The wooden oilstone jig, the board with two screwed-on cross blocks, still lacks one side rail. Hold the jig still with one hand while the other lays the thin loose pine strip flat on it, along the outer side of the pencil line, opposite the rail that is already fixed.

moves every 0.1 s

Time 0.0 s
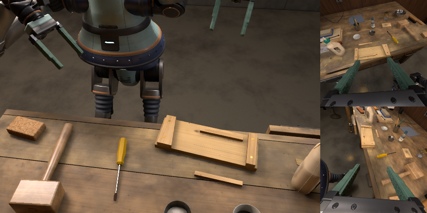C547 R430626415563567460454491412080e345638452 L547608426474568431406500535080e496548453

hold
Le501504493
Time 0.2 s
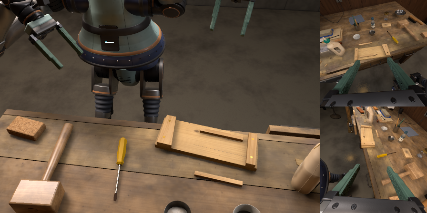C547 R430626415563567460454491412080e345638452 L547608426475568431406500535080e496548453

Le502509483
Le503514476
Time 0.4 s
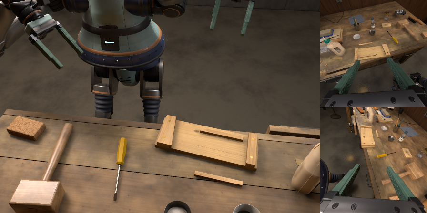C547 R430626415563567460454491412080e345638452 L547608426474568431406500535080e496550449

Le505516475
L501500500e506516476
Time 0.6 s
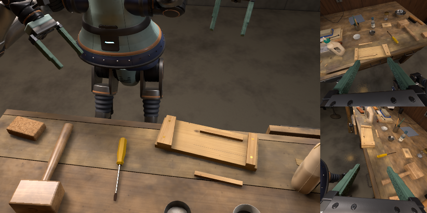C547 R430626415563567460454491412080e345638452 L547608426474568431406500535080e497554444

R506502497 L507505491501496500500e504513483
R513505493500499499500 L516513479501491501500e502511486
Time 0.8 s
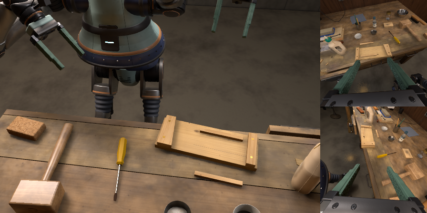C547 R431626415563567460454491412080e345638452 L548609424476568431406500533080e498557440

R521508489500498499500 L521520468502487501500
R526511487500498499500 L522524460503484501500
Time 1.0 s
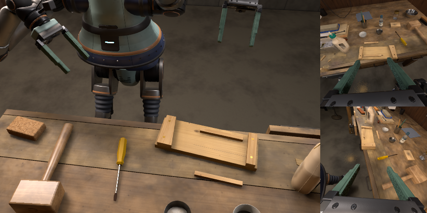C547 R436629412564566462456491411080e348639450 L554614415483570430402498521080e498560436

R529512485500497499500 L518526455503482501500
R530513485501497498500 L514527453503480501500
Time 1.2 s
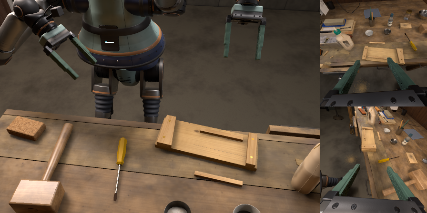C547 R443631408566566463458492410080e353640447 L557620405492571430400497508080e495566431

R530513485501497498500 L507526454503480501500
R530513485500497498500 L502525455502480501500
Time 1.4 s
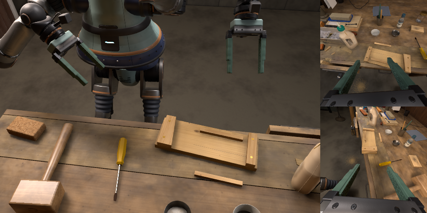C547 R449634405568565465460493409080e357642445 L558626395501573431400495493080e489574427

R523510489 L498519466501485501500
R513506494 L497511481501491500500
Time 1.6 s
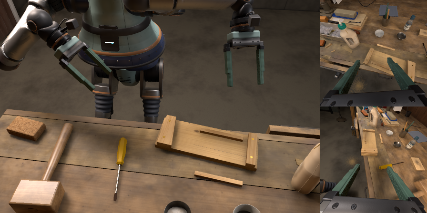C547 R454636403568565466460493408080e361643443 L557630389507573432401495484080e484580426

R508503496500499500500 L498506489501494500500
R507502497500499499500 L498505490501495500500
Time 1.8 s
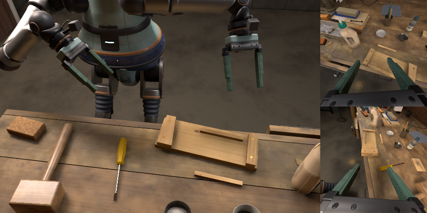C547 R455637402569564466461493408080e363643442 L557631387510574433402495480080e481582426

R507503497 L498505490500496500500
R507504497500499500500 L497505491500496500500
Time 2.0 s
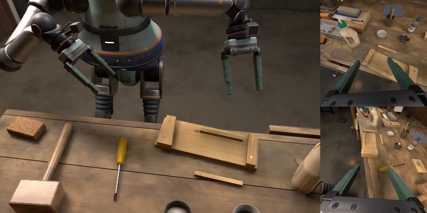C547 R457638401569564467461494408080e364644442 L556632385512574434403495477080e479583426

R507503496500499500500 L500505492500494501500e493517496
R507502496 L502504491500494501500e496550484
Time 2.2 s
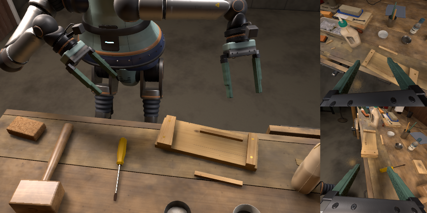C547 R458638400569564467462494408080e365644441 L556633383514574435404493472080e478587425

R510504495500499499500 L498506487501494500500e496576482
R516507492500498499500e505502498 L492512479502492499500e496587491
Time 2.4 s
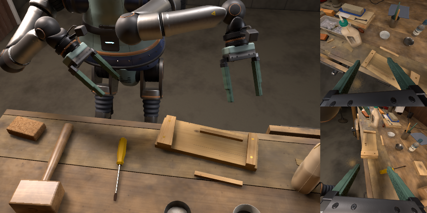C547 R461639399570564468463494407080e366644441 L555635380517575436406494467080e477602421

R521510490500498499460e517506496 L487516472502488500500e497581501
R525511488500497498460 L485519468502485501500e498569509
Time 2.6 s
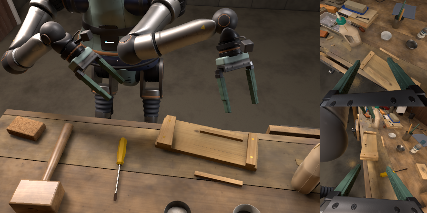C547 R464641397571563469464494407075e369645440 L553638375521576439408495461080e476620421

R529514487501496498460 L483522466502482502460e500554512
R530514486500496498460 L481523466502481502500e500540512
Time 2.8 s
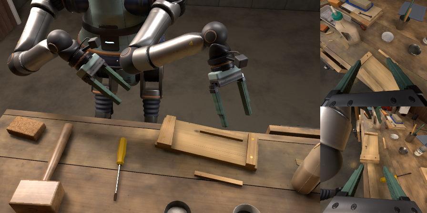C547 R472645394573562472468496405052e375646439 L548644366530579446416494446071e476632424

R531515487500497498460 L481523467502481501500e502530510
R531516487500496498460 L482522470502481501500e507524507
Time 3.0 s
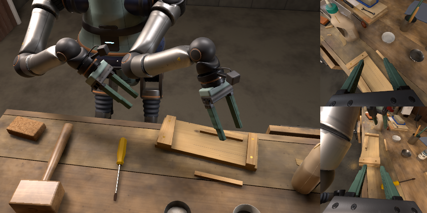C547 R479648391575561474470496405034e380647438 L543649359537580452424496435053e476639426

R530516487500495497461 L484522474501481502500e512517502
R529516488501495497500 L485523477502481502500e515512499
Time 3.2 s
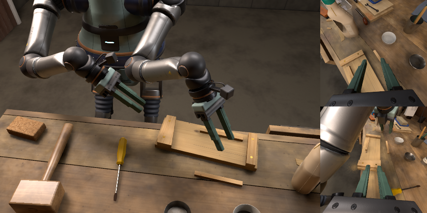C547 R485652388577560477474497403016e385647437 L540654354542581459435496424040e479643426

R527516489501496497500 L488523479502480502500e518507495
R525515491500496497500 L492523483502481502500e518501493
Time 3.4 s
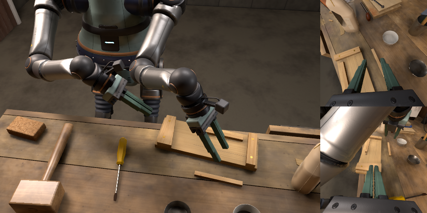C547 R491655385579558480477498403000e390648437 L537659350547583468447497416040e483645425

R522515493500495498500 L495523487502482503500
R519513495500495498500 L499520490501483502500
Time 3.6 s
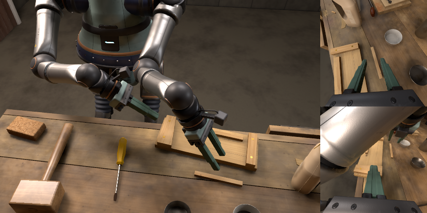C547 R496658384581557484481499402000e395648437 L536664347549584476458498409040e486643423

R515511496500496498500 L502517494501486502500
R512510498500496498500 L503513497501489502500
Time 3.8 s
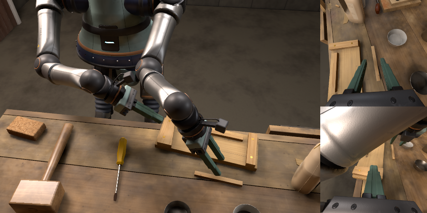C547 R499661383582556486484499401000e398648437 L537667346550585482468499405040e488641422

R509508499501497498500 L504511499501492501500
R506506499501498498500 L503507499501495500500
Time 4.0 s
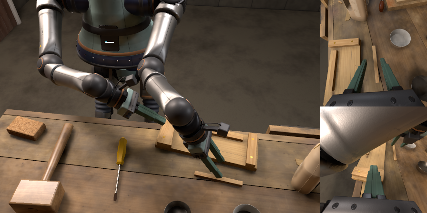C547 R500662383583555488486500401000e400648437 L538669346551585485472500404040e490640421

R502503499500499499500
hold
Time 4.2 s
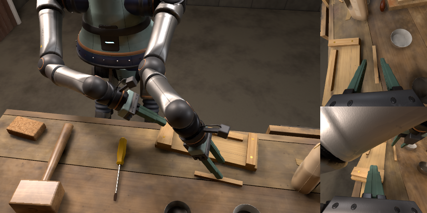C547 R501663383584554489487500401000e401648437 L538670346551585486474500403040e491639420

hold
R500501500 L500501500
R502508499 L500508499500500501500
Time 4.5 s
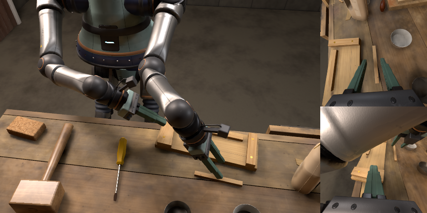C547 R501663383583554489487500401000e401648437 L538670346551585486474500404040e491639420

R504516499 L500516497
R504519499 L501519497
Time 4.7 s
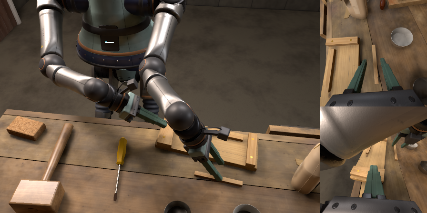C547 R502666382583554489487500401000e402649438 L538673345550585486474500403040e491640420

R503518498 L501517498
R501514499 L500514499
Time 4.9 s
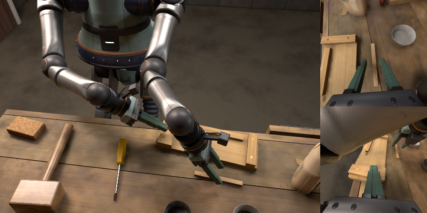C547 R502670382583554489487500401000e403650439 L538677345550585487474500403040e492641421

R501512500 L500512499
R500509500 L500509500
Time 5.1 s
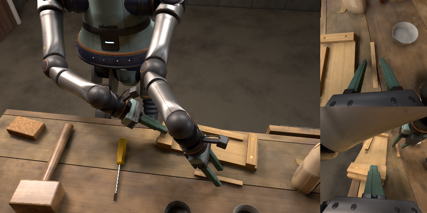C547 R502673382583554489487500401000e403651439 L538679345550585486474500403040e492642421

R500506500 L500506500
R500504500 L499503500
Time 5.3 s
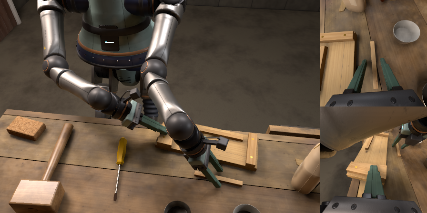C547 R502673382584553489487500401000e403651439 L538681345550585486474500403040e492642421

hold
hold
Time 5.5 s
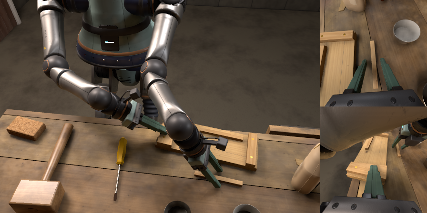C547 R503673382584553489487500401000e404651440 L538681345550585486474500403040e492643421

L500500499499500500460
hold
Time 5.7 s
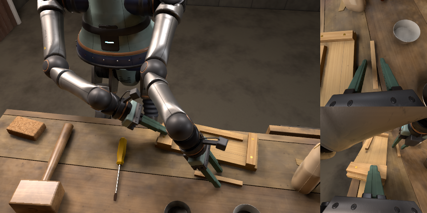C547 R503673382584553489487500401000e404651440 L538681345550585486474499403034e492643421

hold
hold
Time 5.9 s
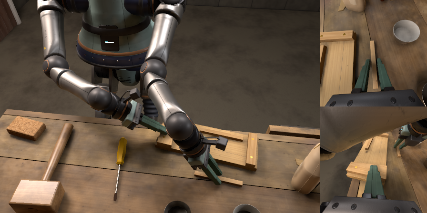C547 R503673382584553489487500401000e404651440 L538681345550585486474499403016e492643421

hold
hold
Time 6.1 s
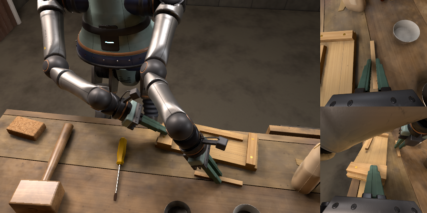C547 R503673382584553489487500401000e404651440 L538681345550585486474499403012e492643421

hold
hold
L500489501
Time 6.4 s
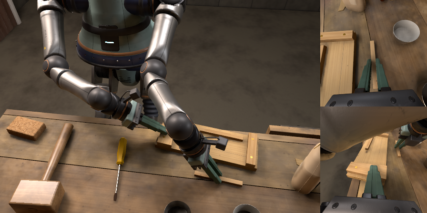C547 R503673382584553489487500401000e404651440 L538681345550585486474499403012e492643421

L501476503
L502464510
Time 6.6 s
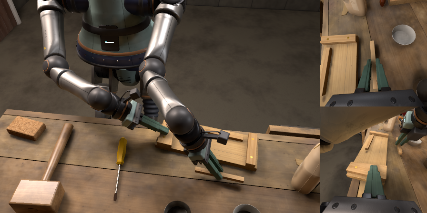C547 R503673382584553489487500401000e404651440 L538674346550585485474499404012e491642421

L503461519501501500500
L505470530e487509508
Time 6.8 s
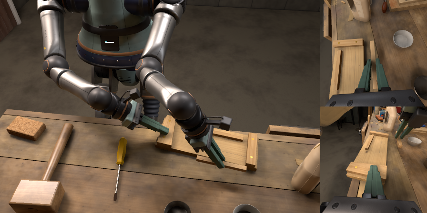C547 R503673382584553489487500401000e404651440 L539665351550585485473499404012e488641421

L506486539501501500500e486520514
L506503537501501500500
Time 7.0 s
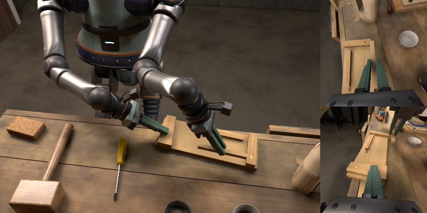C547 R503673382584553489487500401000e404652440 L540664357549585484472499404012e485645424

L505514528
L504519517501500499500
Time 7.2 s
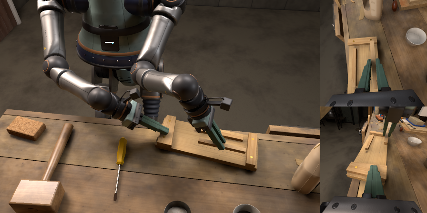C547 R503673382584553489487500401000e404652440 L542666364549586484471499404012e483649428

L502518508e501515510
L501511502e505510505
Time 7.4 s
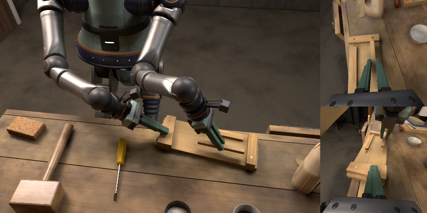C547 R503673382584553489487500401000e404651440 L542670366550585485471500404012e483653430

hold
hold
hold
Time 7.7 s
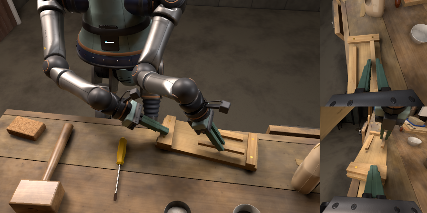C547 R503673382584553489487500401000e404651440 L542671366550585485471500404012e484653430

L498505499
L497510499500501500500e503508505
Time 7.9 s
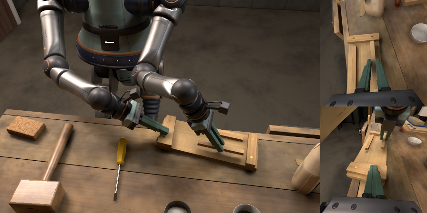C547 R503673382584553489487500401000e404651440 L541672366550585485471500404012e484654431

L497512499e505510506
L499510500e505508504
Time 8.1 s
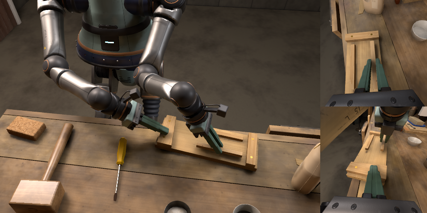C547 R503673382584553489487500401000e404651440 L541675366550585484471500404012e485656432

L499508499e503506503
L500507500
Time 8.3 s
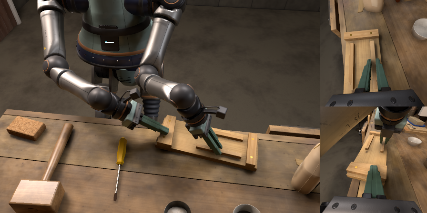C547 R503673382584553489487500401000e404651440 L541676366550585484471500404012e485657433

L500506500
L500505500
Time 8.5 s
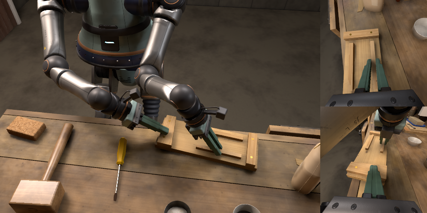C547 R503673382584553489487500401000e404652440 L541677366550585484471499404012e485658433

hold
hold
L499504499501500500520
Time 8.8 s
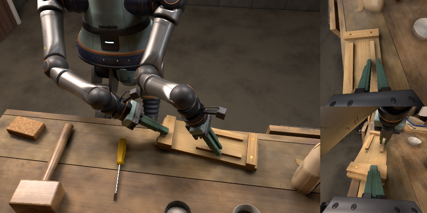C547 R503673382584553489487500401000e404651440 L541677366550585484471499404012e485658433

hold
L501502499500500500500
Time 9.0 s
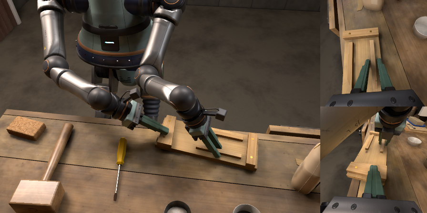C547 R503673382584553489487500401000e404652440 L541678365550585485471500404026e485658433

hold
hold
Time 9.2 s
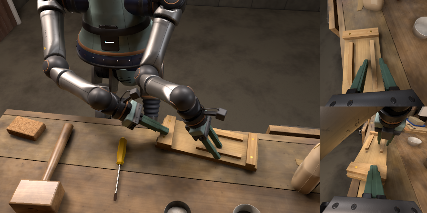C547 R503673382584553489487500401000e404652440 L541678365549586484471499404032e485658433

L500501500
L499496500
L497486501
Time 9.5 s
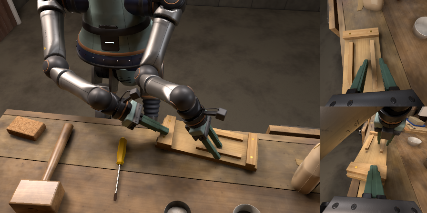C547 R503673382584553489487500401000e404652440 L541678366549585484471500404032e485658433

L493474502
L488464503
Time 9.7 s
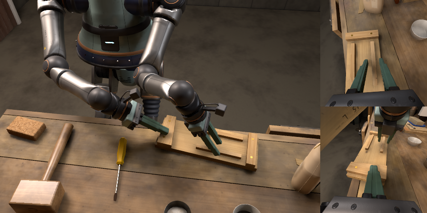C547 R503673382584553489487500401000e403652440 L539672366550585484471500404032e484656432

R497498500 L482461504500500500540
R493488500 L478462506500500500540
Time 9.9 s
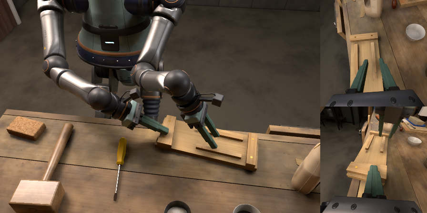C547 R502673382584554489487500401000e403651439 L536663367549585484470499404034e482652430

R485474501500500501540 L477468507500500500540
R474466503500500501540 L478475506500500500537e492490498
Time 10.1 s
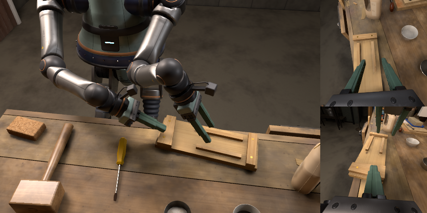C547 R501670382583554489487500401000e400650438 L532657368550585484470499405047e479649429

R468467504500500500540 L482481505
R468474504500499500540 L485486504
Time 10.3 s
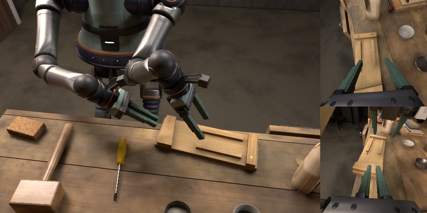C547 R492661383583554488486500401017e394649437 L527651370550585484470499404070e478647429

R473482503500499500540 L490491502
R478487502500500500540e485501502 L496496501
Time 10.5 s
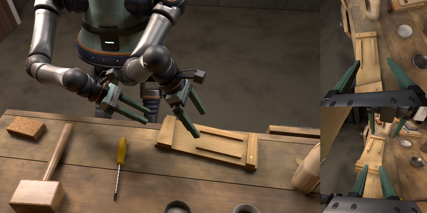C547 R487657384583554489487500401031e389648437 L525649370550585484470499405080e476646429

R486493502501500500540
R494497501501500500536
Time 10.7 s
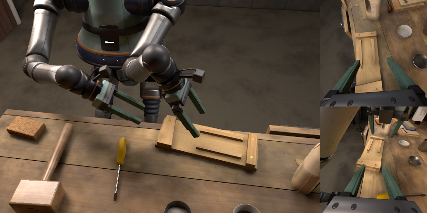C547 R483654385583554489487500401053e386649438 L524649371550585484470499404080e476646429

hold
hold
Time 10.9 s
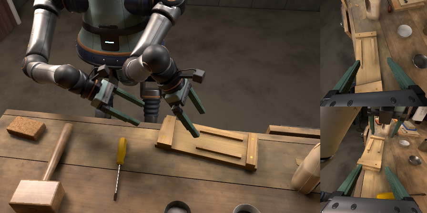C547 R482654385583554489487500401071e386649438 L524649371550585484470499404080e476646429

hold
hold
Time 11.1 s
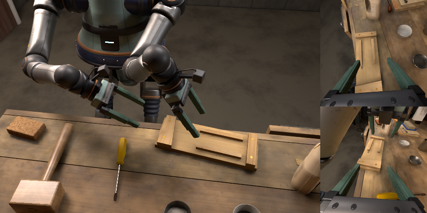C547 R482654385583554489487500401080e386649438 L524649371550585484470499404080e476646429

hold
hold
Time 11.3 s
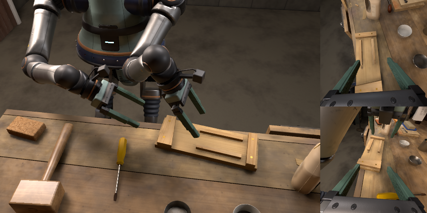C547 R482654385583554489487500401080e386649438 L524649371550585484470499404080e476646429

hold
hold
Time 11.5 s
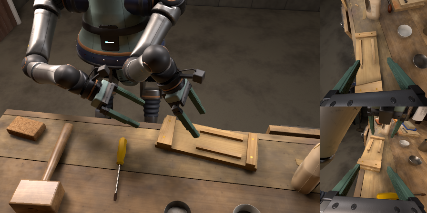C547 R482654385583554489487500401080e386649438 L524649371550585484470499404080e476646429

hold
hold
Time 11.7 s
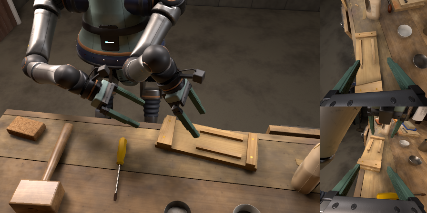C547 R482654385583554489487500401080e386649438 L524649371550585484470499404080e476646429

done
